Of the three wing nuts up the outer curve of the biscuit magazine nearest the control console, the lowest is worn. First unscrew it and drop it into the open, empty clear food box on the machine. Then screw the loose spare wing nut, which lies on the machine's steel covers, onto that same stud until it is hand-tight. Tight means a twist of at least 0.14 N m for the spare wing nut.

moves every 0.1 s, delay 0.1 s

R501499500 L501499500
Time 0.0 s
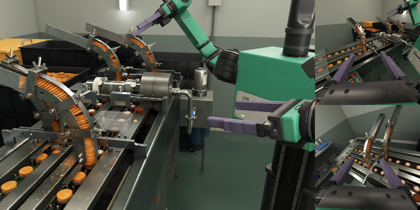C521 R477526502424544451468540586080e561560522 L531549363435523572573491568080e615590330

R501497500 L501497500
R501490499e500491500 L501491500e500491500
R502482499e501483500 L502483500e501483501
R502476500e500478500 L502476499e500478500
R502473500e498475501 L502473500e498476497
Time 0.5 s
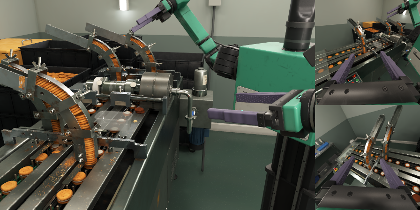C521 R477520502424544451468540586080e561553522 L531542363435523572573491568080e615584329

R501476500e499478500 L501476500e499478498
R501479500e500480500 L501480500e500480500
R501480500e500481500 L501480500e500481501
R502479500e500480500 L501479500e500480501
R502483500e502482499 L501483499e502481502
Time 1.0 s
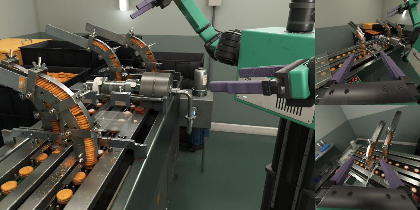C521 R477509503424544451468540586080e561544522 L531531363435523572573491568080e615574329

R502490500e503489499 L502490499e503488503
L502497500
hold
hold
hold
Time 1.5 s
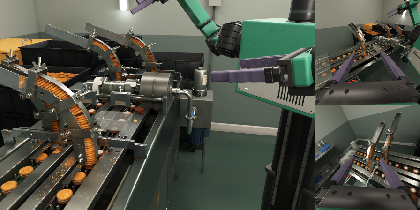C521 R477505503424544451468540586080e561539522 L531528363435523572573491568080e615569330

R501499499
R500499499
R496500496501500500500
R489502490503501501500e503492501
R481506484505501501500e507489501
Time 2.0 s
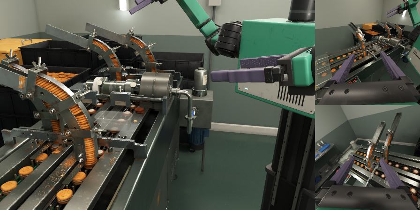C521 R474506501424544453468538587080e562537522 L531528363435523572573491568080e615569330

R474511478507500501500e506485501
R469517471508500501500e505481501
R467526465508500501500e504477501 Le499501499
R468535462508499502500e504475500
R472543459507498502500e502471498
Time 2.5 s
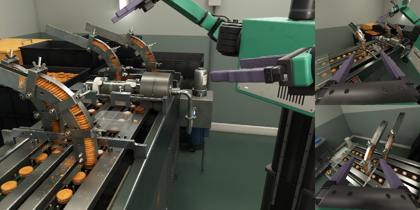C521 R457518484424550459467524591080e563526522 L531528363435523572573491568080e616569330

R480550459506497501500e500470497
R489557461505497500500e497469495
R498559465503498500500e497469494
R506559471501499499500e494470492
R513555477500500498500e491472491
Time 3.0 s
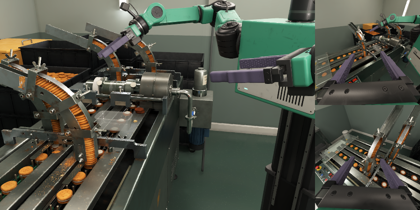C521 R452549464426553460463518591080e561509520 L531528363435523572573491568080e615569330

R518549483500502498500e490475491
R520541489500503498500e490479491
R519533494500503499500
R517525497500503499500
R514517499500502499500
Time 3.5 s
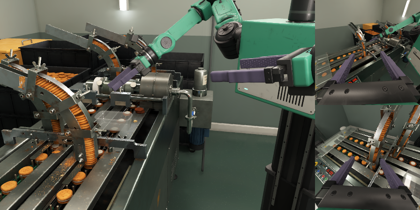C521 R461570459425556464468519593080e556497514 L531528363435523572573491568080e615569330

R509509500500501499500e497497499
R504503500e499501501
hold
hold
hold
hold
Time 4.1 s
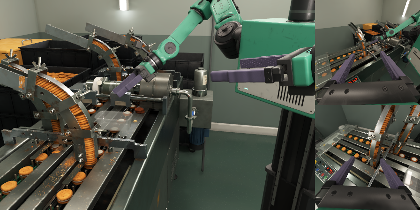C521 R463573458425556464470519593080e555497514 L531528363435523572573491568080e615569330

hold
hold
R503498501
hold
hold
hold
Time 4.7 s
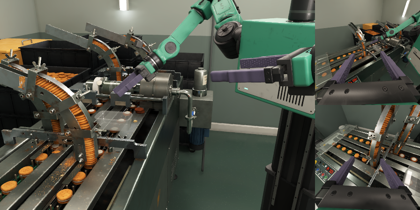C521 R463573459425556464469519593080e556497514 L531528363435523572573491568080e615569330

R495512497499501503500 L501499500
R489526493499502507500
R488535491499503510500
R490536491500506512500
R498528492502510513500
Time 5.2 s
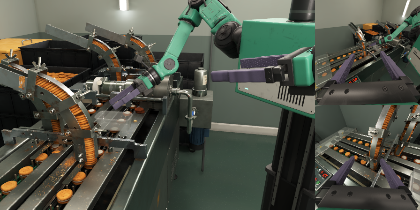C521 R458586454417545467472516594080e536506514 L530528363435523572573491568080e615569330

R507519494503513512500
R511513495504514512500
R511513494504514512500
R510513494504514512500
R509513494504514512500
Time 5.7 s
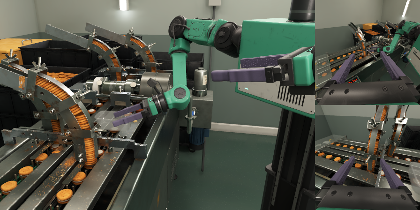C521 R462594451405528489491507599080e523526512 L531528363435523572573491568080e615569330

R507511495504513511500
R506510496503512510500
R502509498502511509500
R497508500502509508500
R494506502502507507500
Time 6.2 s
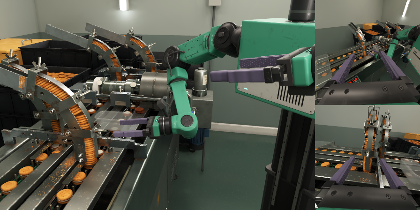C521 R463601449401508514514500599080e518555500 L531528363435523572573491568080e615569330

R493504503501505505500
R495502503500503502500
R498501502
R500500501500500500500
hold
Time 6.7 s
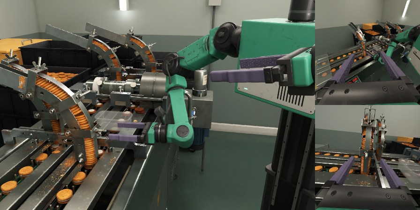C521 R461603450402504519519500598080e518558498 L531528363435523572573491568080e615569330

hold
R501499500
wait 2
R488501501499501500464
R474502502498501501460
R471502503499500501460
R476501504500500500468
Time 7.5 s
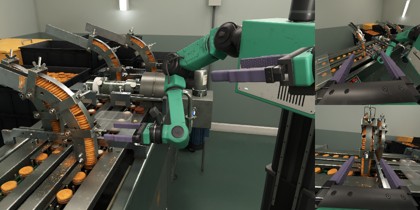C521 R455603450402503520520502598068e517559497 L531528363435523572573491568080e615569330

R482500504
R488499503
R495499502
hold
hold
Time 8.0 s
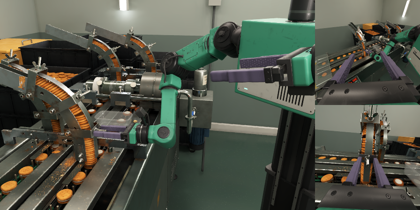C521 R446604452402503520520502598036e516558496 L531528363435523572573491568080e616569330

R501499500500500500464
hold
hold
hold
hold
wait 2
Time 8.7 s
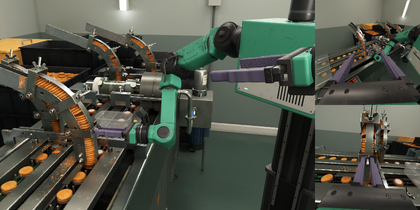C521 R446604452402503520520501598014e516558496 L531528363435523572573491568080e615569330

hold
R501500500503499499500
R501500500519499496500e496496498
R501500500536499493500
R501499500543499491500
R501499500545498490500
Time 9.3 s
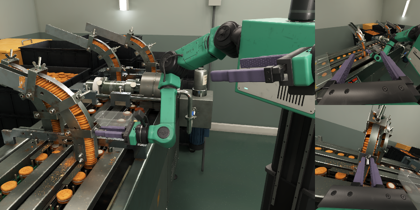C521 R446604452402503520518466592014e514556495 L531528363435523572573491568080e616569330

R501499500546498490500
R501499499543498491526
R501499499527498495500
R501499499510499498500
hold
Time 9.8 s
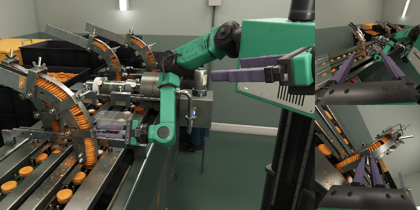C521 R446604452402503519507414551039e513555495 L531528363435523572573491568080e616569330

R501498498499500500500
R500497491495500501500
R499498482491500502500
R499508477490500502500
R499520480490500502500
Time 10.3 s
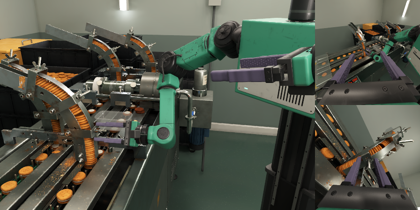C521 R445604448402504519508418556040e513557493 L531528363435523572573491568080e616569330

R502526498490500502500
R506523517490500502500
R507505526489500502500
R505484525489501502500
R501470506490501502500
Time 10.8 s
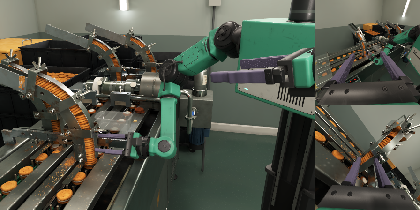C521 R447612450402503519511432572039e515560493 L531528362435523572573491568080e616569330

R497468486490501502500
R495484473490501503500
R496506471490500503500
R500523488490500502500e499515483
R504529508490500502500
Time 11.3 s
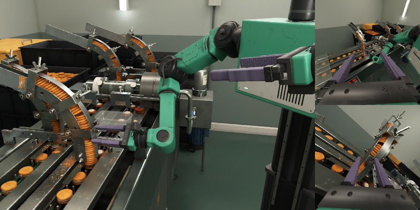C521 R445606442402503520515448584040e513563488 L531528363435523572573491568080e615569330

R506513523490500502500
R507492528490500502500
R503473515489501502500
R499465497489501502500
R496476479490500503500
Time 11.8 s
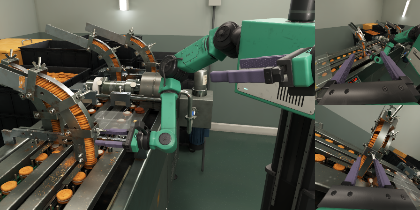C521 R447605450402504520517466592040e514558495 L531528363435523572573491568080e616569330

R495496471491500503500
R498518481491501502500
R502530498490500502500
R506520517490500502500
R507500528490500502500
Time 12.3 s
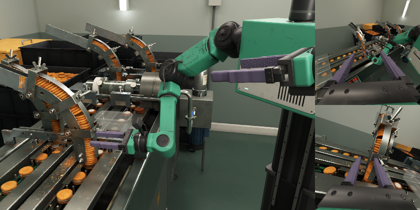C521 R446609442402503520519484597039e515564489 L531528362435523572573491568080e616569330

R505478522489500502500
R502465510490501502500
R500472502494501502500
R500489499
hold
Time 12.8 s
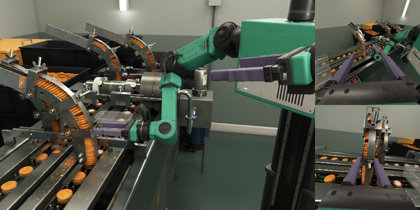C521 R447599450402504520520500598040e515556497 L531528364435523572573492568080e615569330

R500499499
hold
R499498492497500500500
R496497477493500501500
R497508474491500502500
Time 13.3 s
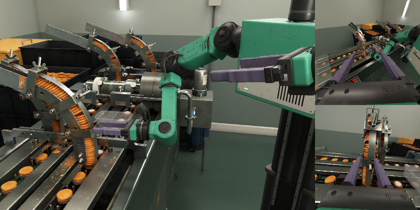C521 R446599447402504520520502598040e515559494 L531528363435523572573492568080e615569330

R499525483490500502500e499518480
R503528502490500502500
R506516521490500502500
R507494529490500502500
R505473524489500502500
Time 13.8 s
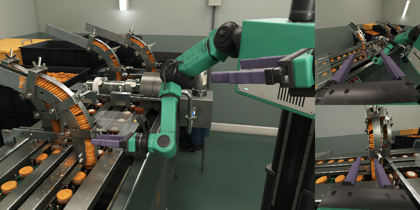C521 R447607446402503519520521596039e516561493 L531528362435523572573491568080e616569330

R501466506489501502500
R497473484490501503500
R496494474490501503500
R497517475490500503500
R501527491490500502500
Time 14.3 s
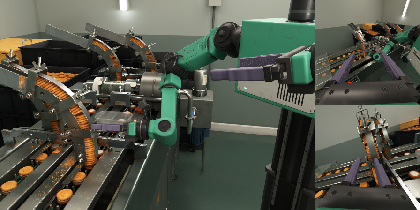C521 R446598444402503520520541589040e515562492 L531528364435523572573492568080e615569330

R504523514490500501500
R507504528490500501500
R507481531489500502500
R503469516489500502500
R498470493490501502500
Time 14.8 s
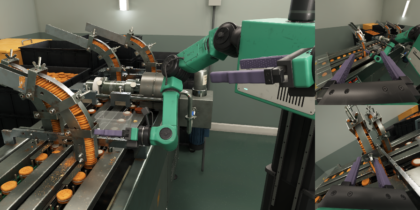C521 R448600451402504519518557580040e517556499 L531528363435523572573491568080e616569330

R496487477490501502500
R496509471490500503500e495520477
R499523483490500503500
R503527504490500502500
R503515521493500501500
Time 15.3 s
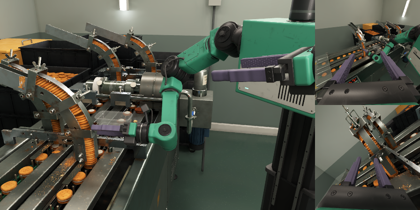C521 R446602443402503520516572567039e517563493 L531528362435523572573491568080e615569330

R501500526
R498494521499500500500
R497500513
R497503506
hold
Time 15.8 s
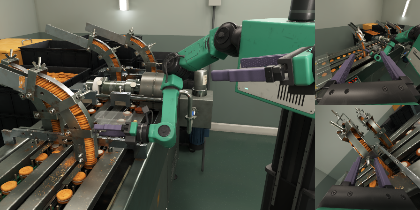C521 R446604452402503519515575564040e517559497 L531528363435523572573492568080e616569330

hold
R502499500500500500460
hold
hold
hold
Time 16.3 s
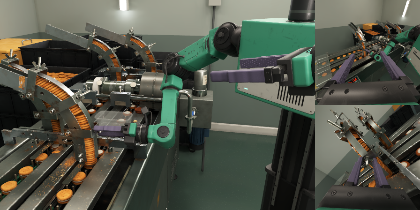C521 R445604452402503519515575564014e517559497 L531528363435523572573491568080e616569330

hold
R501500500513500497500
R501500500535499493500
R501500500548498490500
R501500500552498489500
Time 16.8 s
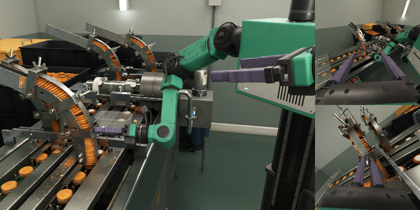C521 R445604452402503520519549585014e517558497 L531528363435523572573491568080e616569330

R501500500552498489500
R501500500552498489500
R502500500552498489500
R502500500552498489500
R502499500552498490500
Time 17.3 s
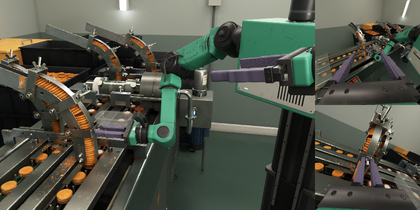C521 R446604452402504520516453587014e515557496 L531528363435523572573491568080e616569330

R502500500552498489500e494495497
R503500500539498492500
R505500499518499496500
R505499499
hold
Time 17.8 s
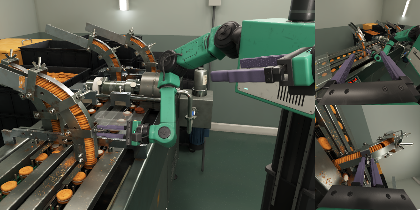C521 R447604452402503520505408540014e514556495 L531528363435523572573491568080e615569330

hold
hold
R504499499
R513499498
R523499496
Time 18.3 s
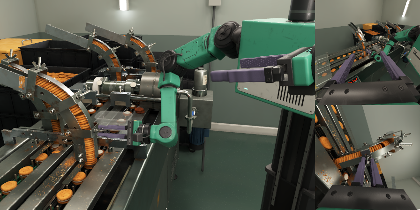C521 R448604451402504519505409540014e514556495 L531528363435523572573491568080e616569330

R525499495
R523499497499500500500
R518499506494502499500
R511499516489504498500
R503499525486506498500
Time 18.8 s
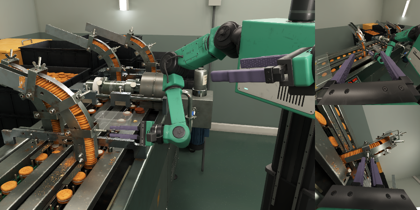C521 R459604452402507521504411546014e516555498 L531528363435523572573491568080e616569330

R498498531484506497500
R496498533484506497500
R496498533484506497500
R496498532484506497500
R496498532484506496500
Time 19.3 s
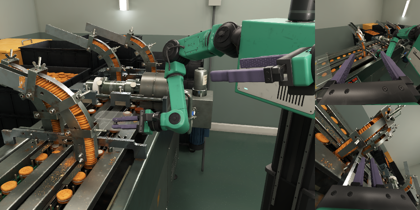C521 R457603468406519527505428569014e519542507 L531528363435523573573491568080e615569330

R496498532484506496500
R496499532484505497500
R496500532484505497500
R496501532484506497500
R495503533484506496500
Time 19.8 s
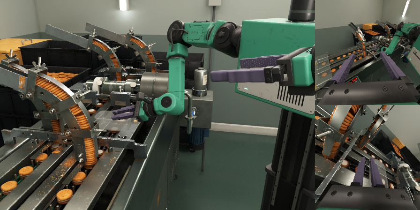C521 R454603486410534529510452587015e524525513 L531528363435523572573491568080e615569330

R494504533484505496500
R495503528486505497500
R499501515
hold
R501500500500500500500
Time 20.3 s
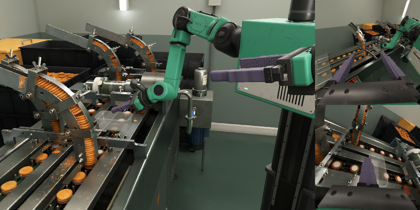C521 R452605499415545527515471595000e528517514 L531528363435523572573491568080e615569330

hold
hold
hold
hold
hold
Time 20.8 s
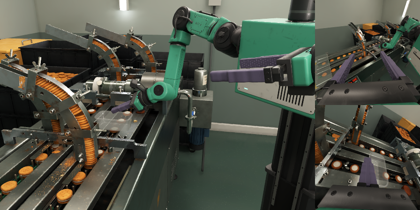C521 R452605499415545527515471595000e528518514 L531528363435523572573491568080e615569330

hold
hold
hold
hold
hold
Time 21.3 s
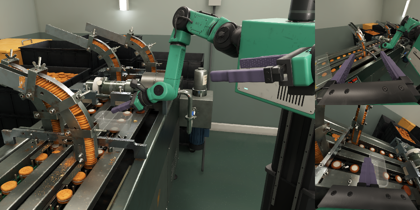C521 R452605499415545527515471595000e528518514 L531528363435523572573491568080e615569330

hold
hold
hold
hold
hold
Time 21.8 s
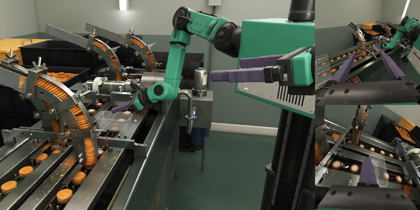C521 R452605499415545527515471595000e528518514 L531528363435523572573491568080e615569330

R501499499496504499500
R500500499493508498510
R499500498491511497507
R498500497490513497508
R498500497489514497500
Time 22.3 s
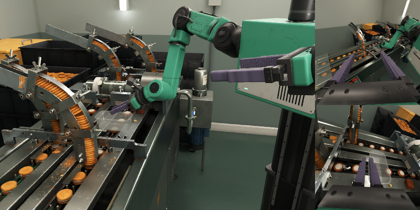C521 R451606498421552534529482594006e527518514 L531528363435523572573491568080e615569330

R499500496489513497503
R499500496489513496500
R499500497489514496500
R499500496489514497500
R499500496489513497504
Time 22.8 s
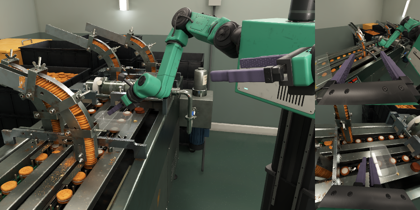C521 R449606496435565540552499586007e526520514 L531528363435523572573491568080e615569330

R500501496489513497500
R499500496489513497500
R499500496489513496500
R499500496489514496505
R499500495489514497500
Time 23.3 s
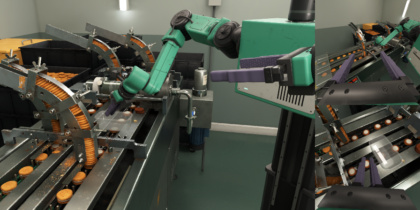C521 R448607494450577540572511569016e525522513 L531528363435523572573491568080e615569330

R499500495489513497500
R499500495489513497500
R500500495489513496504
R499499495489514496500
R499500494489514497500
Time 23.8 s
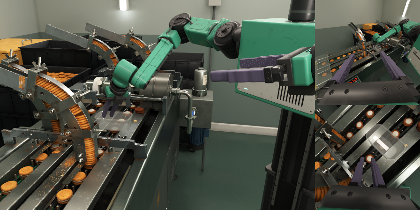C521 R447608491465588533587518545020e523525512 L531528363435523572573491568080e616569330

R499501494488513497500
R500503495489513497500
R500506496489513497500
R500509497489513496500
R500510497489513496500
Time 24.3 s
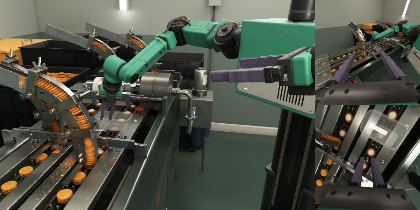C521 R446611488478595520597519518020e521527511 L531528363435523572573491568080e616569330

R500510497489514497500
R499509497489514497500
R499509496489513497500
R500509496489513497500
R500510497489513497500
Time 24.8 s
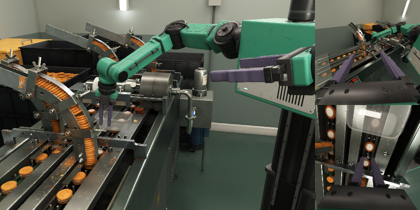C521 R445617486488599504599513489020e518530509 L531528363435523572573491568080e616569330

R499509497489513497500
R499509496489513497500
R499511496490512497500
R500514497492510497500
R500519496495506498500
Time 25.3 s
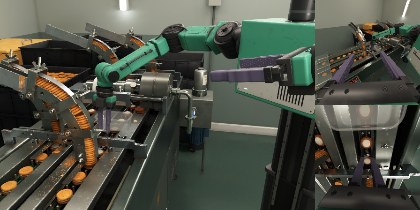C521 R444623484493599487594502465020e516534506 L531528363435523572573491568080e616569330

R500523496497503499500
R500520497498502500500
R500514498
R501507498500501500500
R501502499
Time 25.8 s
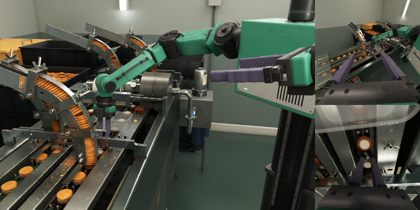C521 R444633483494599484592500461020e513539503 L531528363435523572573491568080e616569330

hold
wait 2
R501503499500500501494
R501507498
R501508498
R500506498
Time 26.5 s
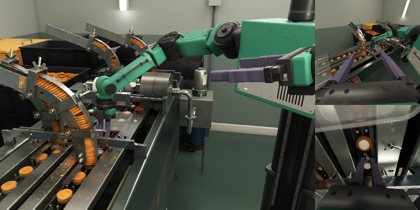C521 R444635482493598484592500461014e513541502 L531528363435523572573491568080e616569330

R501505499500500500500
R501504499
R501503499
R501502499
hold
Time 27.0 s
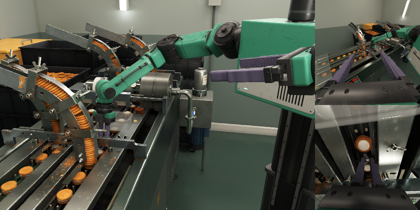C521 R443638482493598484592500461015e512543501 L531528363435523572573491568080e616569330

hold
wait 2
R501500500500500500497
hold
hold
R501500500500500500497
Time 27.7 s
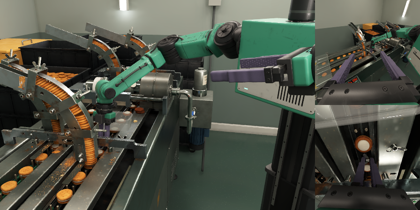C521 R443638481493598484592500461011e512543500 L531528363435523572573491568080e616569330

hold
hold
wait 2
R501498500
R501496500
R501493501
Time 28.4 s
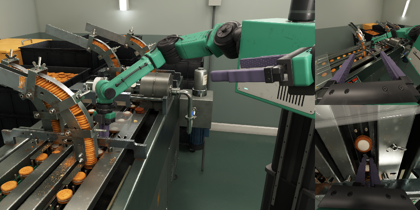C521 R443638481493599484592500461009e512542501 L531528363435523572573491568080e616569330

R502491500
R502488500
R501486500
R501487500
R501490500
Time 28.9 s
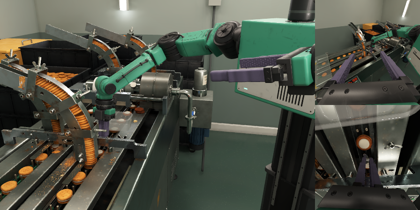C521 R443633482493598484592500461009e513539503 L531528363435523572573491568080e616569330

R501494500
hold
hold
R502486502501499502500
R503472505503498504500
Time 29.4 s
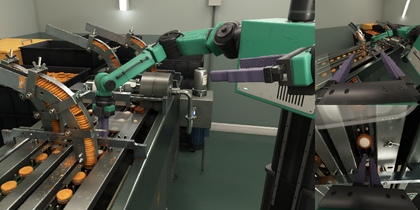C521 R443630482493599484592500461009e514537504 L531528363435523572573491568080e616569330

R504463508505497505500
R504459510505497505500
R505463517506496506500
R507472526508495508500
R509485535508495509500e523479513
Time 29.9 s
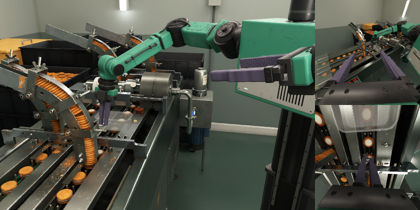C521 R445611489483598494594514468009e523523512 L531528363435523573573491568080e616569330

R511495540508495508500
R511499539507495508500
R510501535507495507500
R509502529505497505500
R508505523504498503500
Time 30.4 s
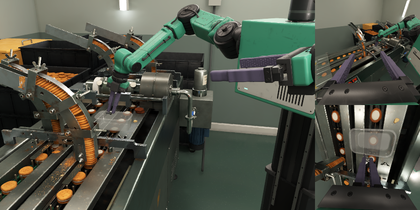C521 R449609507469595504593531479009e532516516 L531528363435523572573491568080e615569330

R507507518
R506507513501500501500
R504503507
hold
R502499500
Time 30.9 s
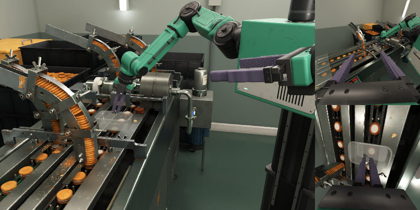C521 R452613516466594507592534482009e534514516 L531528363435523572573491568080e615569330

hold
R501501500500500500495
R498512500500500500495
R495524501500500500495
R493528502
R494525501
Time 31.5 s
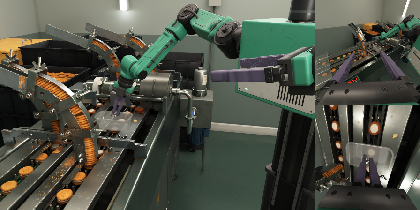C521 R450620516467594507592534481009e529519515 L531528363435523572573491568080e615569330

R496519501
R498513501500500501520
R500506500
hold
hold
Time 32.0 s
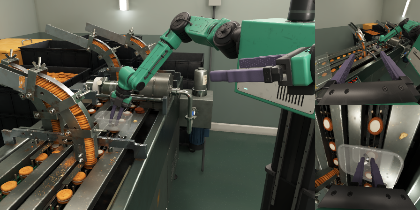C521 R448628517466594507592534482028e526524514 L531528363435523572573491568080e615569330

hold
hold
R502485500500500499500
R504471499
R507462497500500499500
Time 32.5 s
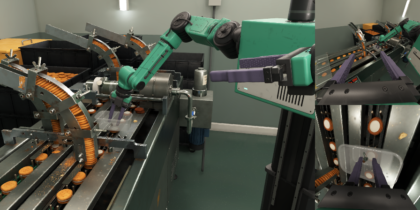C521 R448626517467594507592534481029e526522514 L530528363435523572573491568080e615569330

R509460493500500498510
R514471480500500497500
R517486466500500497518e510494503
R517496460500500496500e503500501
R517501459500500496506
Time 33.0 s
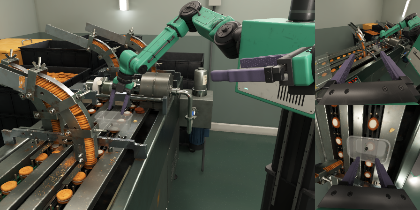C521 R455610506471595507594530481047e534514516 L531528363435523572573491568080e615569330

R516508464500501496500
R514513470499501497500
R510518480499500498500
R507521488
R504519494
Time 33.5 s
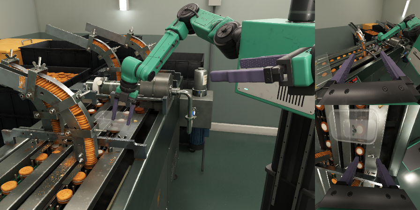C521 R461617490476597507595525481053e530518515 L531528363435523572573491568080e615569329

R503514496500500499500
R502508498
R502503499
hold
hold
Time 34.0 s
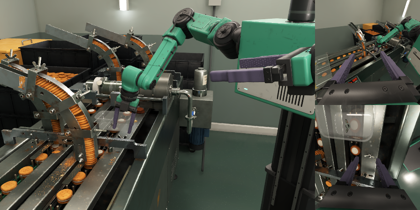C521 R462623489477597507595524481053e528520514 L531528363435523572573491568080e615569329

hold
hold
R500503500498500495500
R501508500497500490500
R501510500496500488500
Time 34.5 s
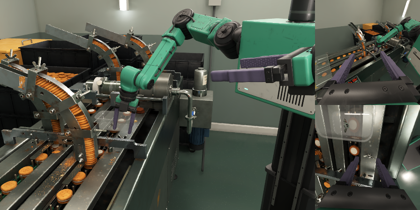C521 R462625489484599505597516480053e526522514 L531528363435523572573491568080e615569329

R501510500496500488500
R501510500497500491500
R502510500498500493497
R502510500499500496497
R502509499
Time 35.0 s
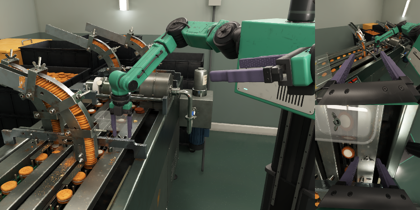C521 R462631489500600500598500480050e520529510 L531528363435523572573491568080e615569330

R502505500
hold
hold
R501499500500500500460
R501499500500500500460
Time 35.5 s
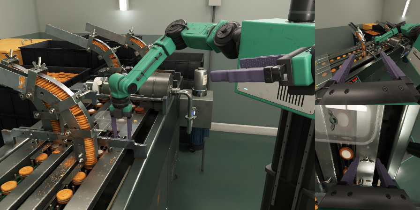C521 R462632489500600500598500480040e520530510 L531528363435523572573491568080e615569329

R501499500500500501490
R501499500500500501490
R501499500500500500490
hold
hold
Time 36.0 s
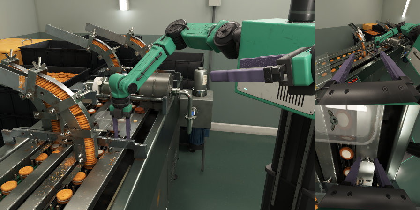C521 R462632489500600500598500480039e520530510 L531528363435523572573491568080e615569329

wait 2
R501486501504497503500
R500472502507493506500
R500464501509490508500
R500463499510489509500
R501473494511489509500
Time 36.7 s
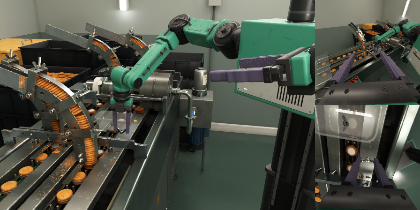C521 R461621489490599510599511492039e525522513 L531528363435523572573491568080e615569330

R501484490511489509500
R501489487511488509500
R501490486510488509500
R502490486510488509500
R502489486511488509500
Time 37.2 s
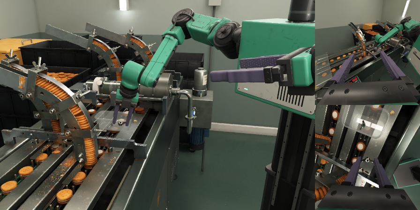C521 R461612483469592525595527517039e526520513 L530528363435523572573491568080e615569329

R502488486511489509500
R502488486511489509500
R502489486510488509500
R501489486510488510500
R501488485511488510500
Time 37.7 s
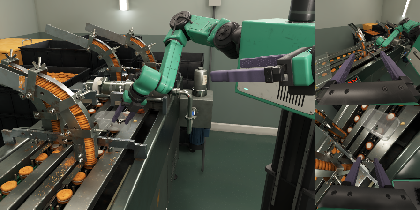C521 R462606475448579533582536543039e524524512 L531528363435523572573491568080e615569329

R501489484511489510500
R502493482509492512500
R501497479507494515500
R501499477506495517500
R501499477506496518500
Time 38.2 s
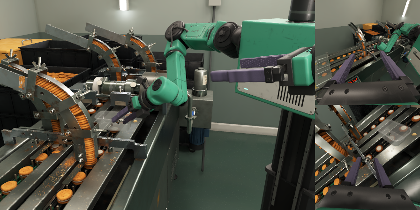C521 R462603466429561535566543561039e519533509 L531528363435523572573491568080e615569329

R502499477506496518500e491537481
R503499477506496517500
R502498478505496516500
R503499481505496514500
R502499484504496512500
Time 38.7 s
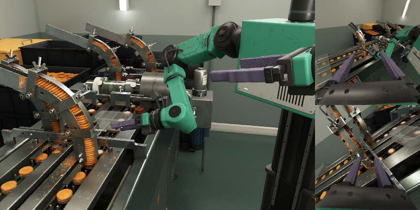C521 R463602453410528534544554571039e515556497 L531528363435523572573491568080e615569330

R501500488503497510500
R498501494503498508500
R496501498502498506500
R497500500
hold
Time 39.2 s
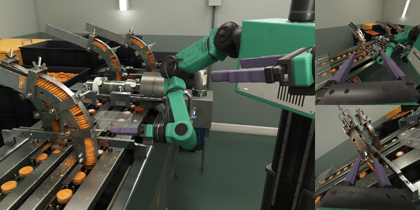C521 R462603448406512531532556576039e515561493 L531528363435523572573491568080e615569330

R501500501500500500500
hold
R501499500
hold
hold
hold
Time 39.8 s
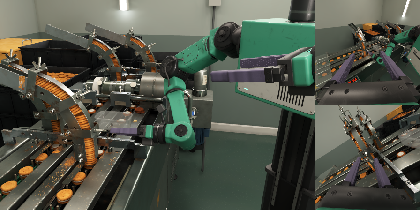C521 R462603448405512530532556576039e515561493 L531528363435523572573491568080e615569330

R493499502500506497500
R486498502499511493500
R486498501499509493500
R490499501499505496500
R493499502
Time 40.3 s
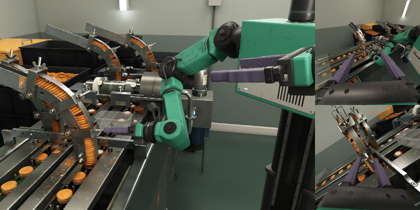C521 R456603448411520542545554571039e513561490 L531528363435523572573491568080e615569330

R496499503
R499500504
R500501505
R500502505500499501500
R499502504501496503500
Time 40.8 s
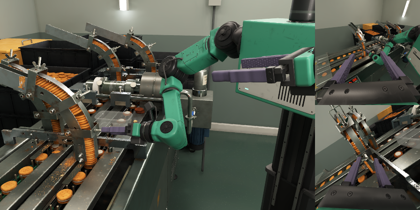C521 R455603449411519541545554571039e514561491 L531528363435523572573491568080e615569330

R499502504501492506500
R499501503501488508500
R499500502501486509500
R498499502501487509500
R499499501501492505500
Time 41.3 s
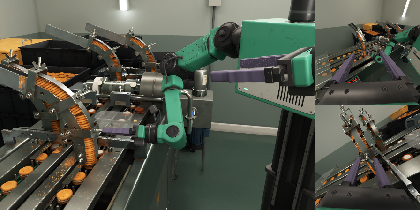C521 R454604450402505522520557579039e515558496 L531528363435523572573491568080e615569330

hold
hold
R496499501
R491499502
R489499503
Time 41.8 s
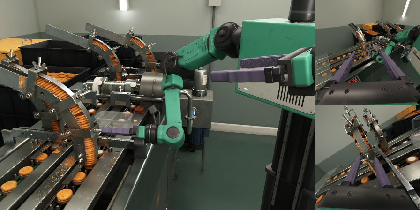C521 R452604451402504519518557580039e515557496 L531528363435523572573491568080e615569330

R489499503
R490500503
R493500502497500501500
R498500501483501504500
R499500501468501506500
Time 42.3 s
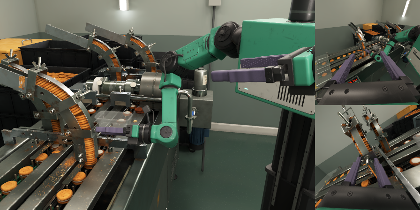C521 R448604451402503520517566573039e515557496 L531528363435523572573491568080e615569330

R499500501461501508500
R499500501460502508500
R499500501460502508500
R499500501462501508511e500501499
R499500501476501505500
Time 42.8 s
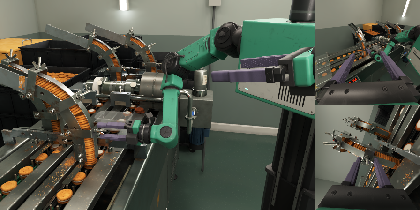C521 R448604451402503519505599511039e516558497 L531528363435523572573491568080e615569330

hold
R500500500498500500500
R502499501
R506496506
R508493511500500501496
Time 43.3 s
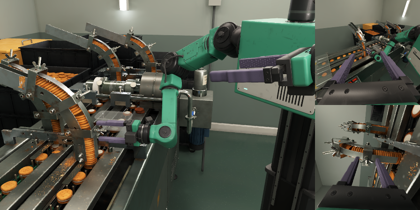C521 R448604452402504520505600502050e516557497 L531528363435523572573491568080e615569330

R505492511
R502492505501500500500
R497496485506500498500
R493498469512500498500
R494487470514499498500
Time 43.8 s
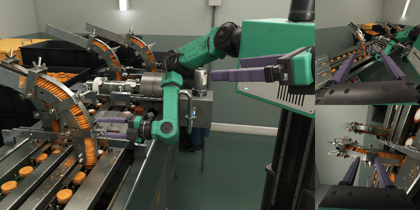C521 R447601449402503520506599512047e516558496 L531528364435523572573492568080e615569330

R497475484514499497493
R502477508514499497500
R507488527515499497500
R508507528515500498500
R505522517514500498500
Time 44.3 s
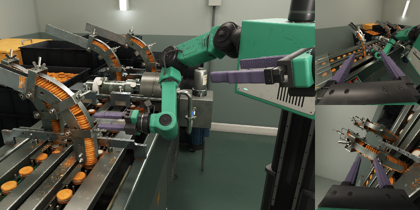C521 R448595452402503519511592538039e516552500 L531528363435523572573491568080e616569330

R499528493514500497500
R495524473515500496500
R494504468514499496500
R495484476514499497500
R500474497514499497500
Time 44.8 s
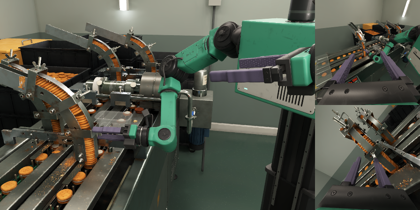C521 R445601443402504520515577562040e514560492 L530528363435523572573491568080e615569330

R505474517514500497500
R507492527514500498500
R507511526513500498500
R504513516508500499500
hold
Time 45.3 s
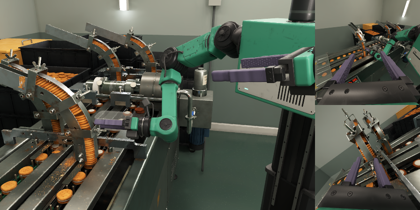C521 R448598452402503520518561578040e515554498 L531528363435523572573491568080e616569330

R500501501
R500500500500500500500
R501502498501500500500
R499515489506500499500e495511486
R497526479511499497500
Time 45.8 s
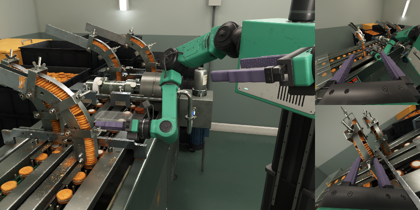C521 R447601451402503520518557580040e514556496 L531528363435523572573491568080e615569330

R495515472514499497500
R495496472514499497500
R498478487514499496500
R502470506514499497500
R505482522514500498500
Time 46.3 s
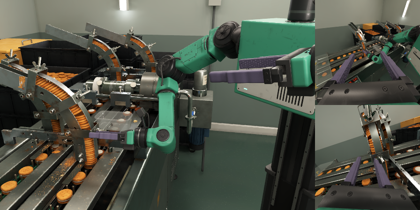C521 R445600442402504519520535592040e512560490 L530528363435523572573491568080e616569330

R507501528514500498500
R505523517515499497500
R502536502515500497500
R498528484514500497500
R495510473514500496500
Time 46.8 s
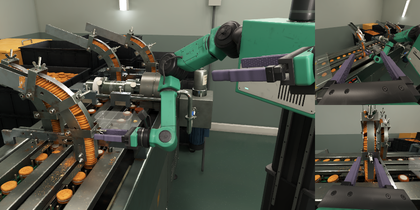C521 R446608447402503520520505598040e513561490 L531528364435523572573492568080e616569330

R495486479514500496500
R498471491514499497500
R503475511514499497500
R507490526514499497500
R507514527514499498500
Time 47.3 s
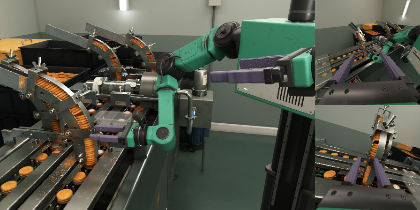C521 R446601446402504519518478596039e512556493 L531528362435523572573491568080e616569330

R505531518514500498500e501508494
R501533498514500497500
R496519480514500497500
R495497475514500496500
R496478480514499496500
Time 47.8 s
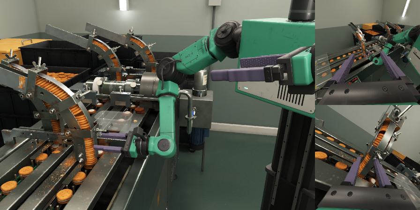C521 R445611444402503520516452586040e511561486 L530528363435523572573491568080e615569330

R500473500514499497500
R505480520514499498500
R508501530514499498500
R508520529515500498500
R504530512515500497500
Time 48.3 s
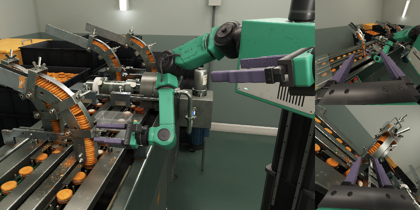C521 R447607451402503519512429570040e512556493 L531528363435523572573491568080e616569330

R499527491514500497500
R495509476514500496500
R494489472514500496500
R498475488514499497500
R502473508513499497500
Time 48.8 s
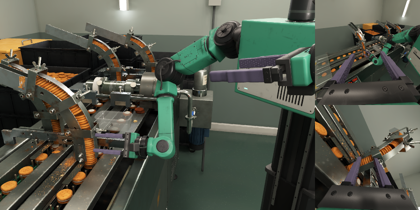C521 R445609444402504520506413548039e510559487 L530528363435523572573491568080e616569330

R504484521508500499500
R505497524
R503499516
R500495508500500500500
R499495502
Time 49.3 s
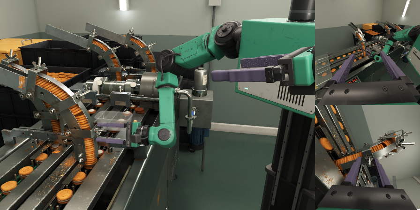C521 R446604452402503520505409542040e511554494 L531528363435523572573491568080e616569330

hold
hold
R502499500500500500494
hold
R501499501
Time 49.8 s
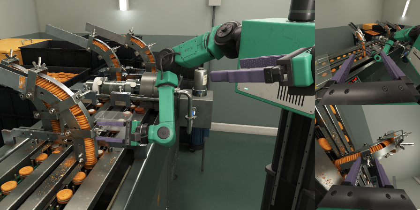C521 R446604452402504519505409542034e511553494 L531528363435523572573491568080e616569330

R501499501500500501494
hold
R501499500500500500494
hold
R501500500500500500494
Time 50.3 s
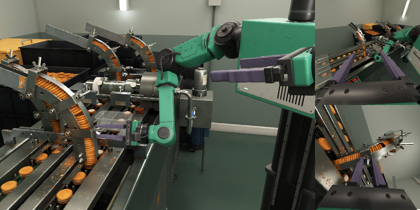C521 R446604452402503519505409542022e511553494 L531528363435523572573491568080e616569330

hold
R501500500500500500494
hold
hold
R501500500488500502500
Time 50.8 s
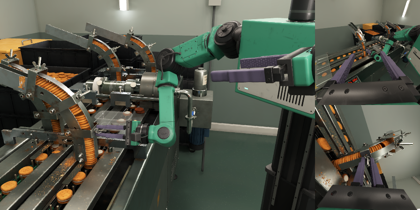C521 R446604452402503520506409542014e511554494 L531528363435523572573491568080e616569330

R501500500467501506495e499500499
R501500500452502509500
R501500500448502510500
R501500500456501509500
R501500500471501506500
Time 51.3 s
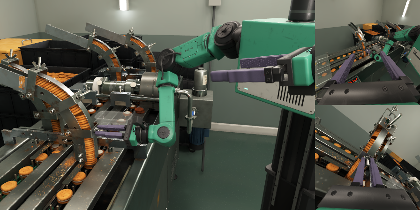C521 R446604452402503520517464592014e512554494 L531528363435523572573491568080e615569330

R501500500485500503500
hold
R501500500495500501504
hold
hold
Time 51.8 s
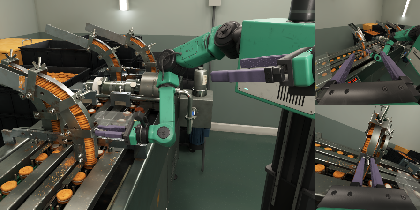C521 R446604452402503520518475595016e512554495 L531528363435523572573491568080e616569330

hold
hold
R501500500497500500532
hold
hold
hold
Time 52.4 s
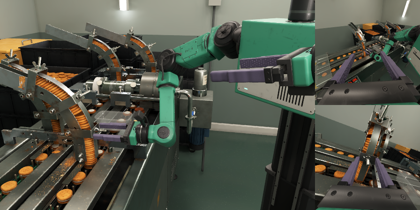C521 R446604452402504520518477596048e512554495 L531528363435523572573491568080e616569330

R509499499500500501509
R523499496
R534496494500500500511
R539493493
R537490493500500500507
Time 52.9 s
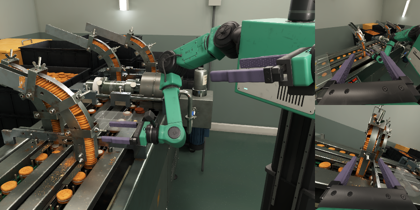C521 R458603449402504519518477596068e514556495 L531528363435523572573491568080e616569330

R532487494
R525487495500501501505
R520489496
R514492498
hold
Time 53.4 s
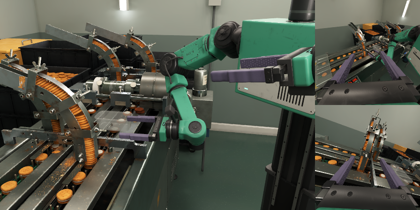C521 R471597447402504520518478596080e515558495 L531528363435523572573491568080e615569330

hold
hold
R501499500
R501499500
hold
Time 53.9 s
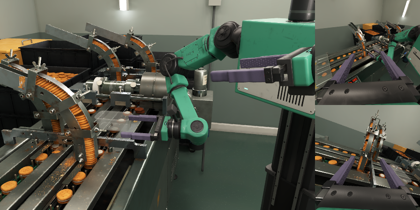C521 R471597447402503520519477596080e515558495 L531528363435523572573491568080e615569330

hold
hold
hold
hold
hold
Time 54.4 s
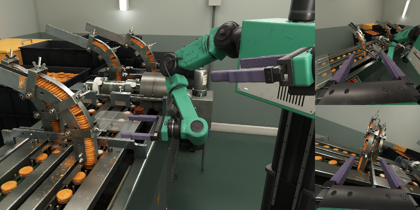C521 R471597447402503520519477596080e515558495 L531528363435523572573491568080e616569330

done
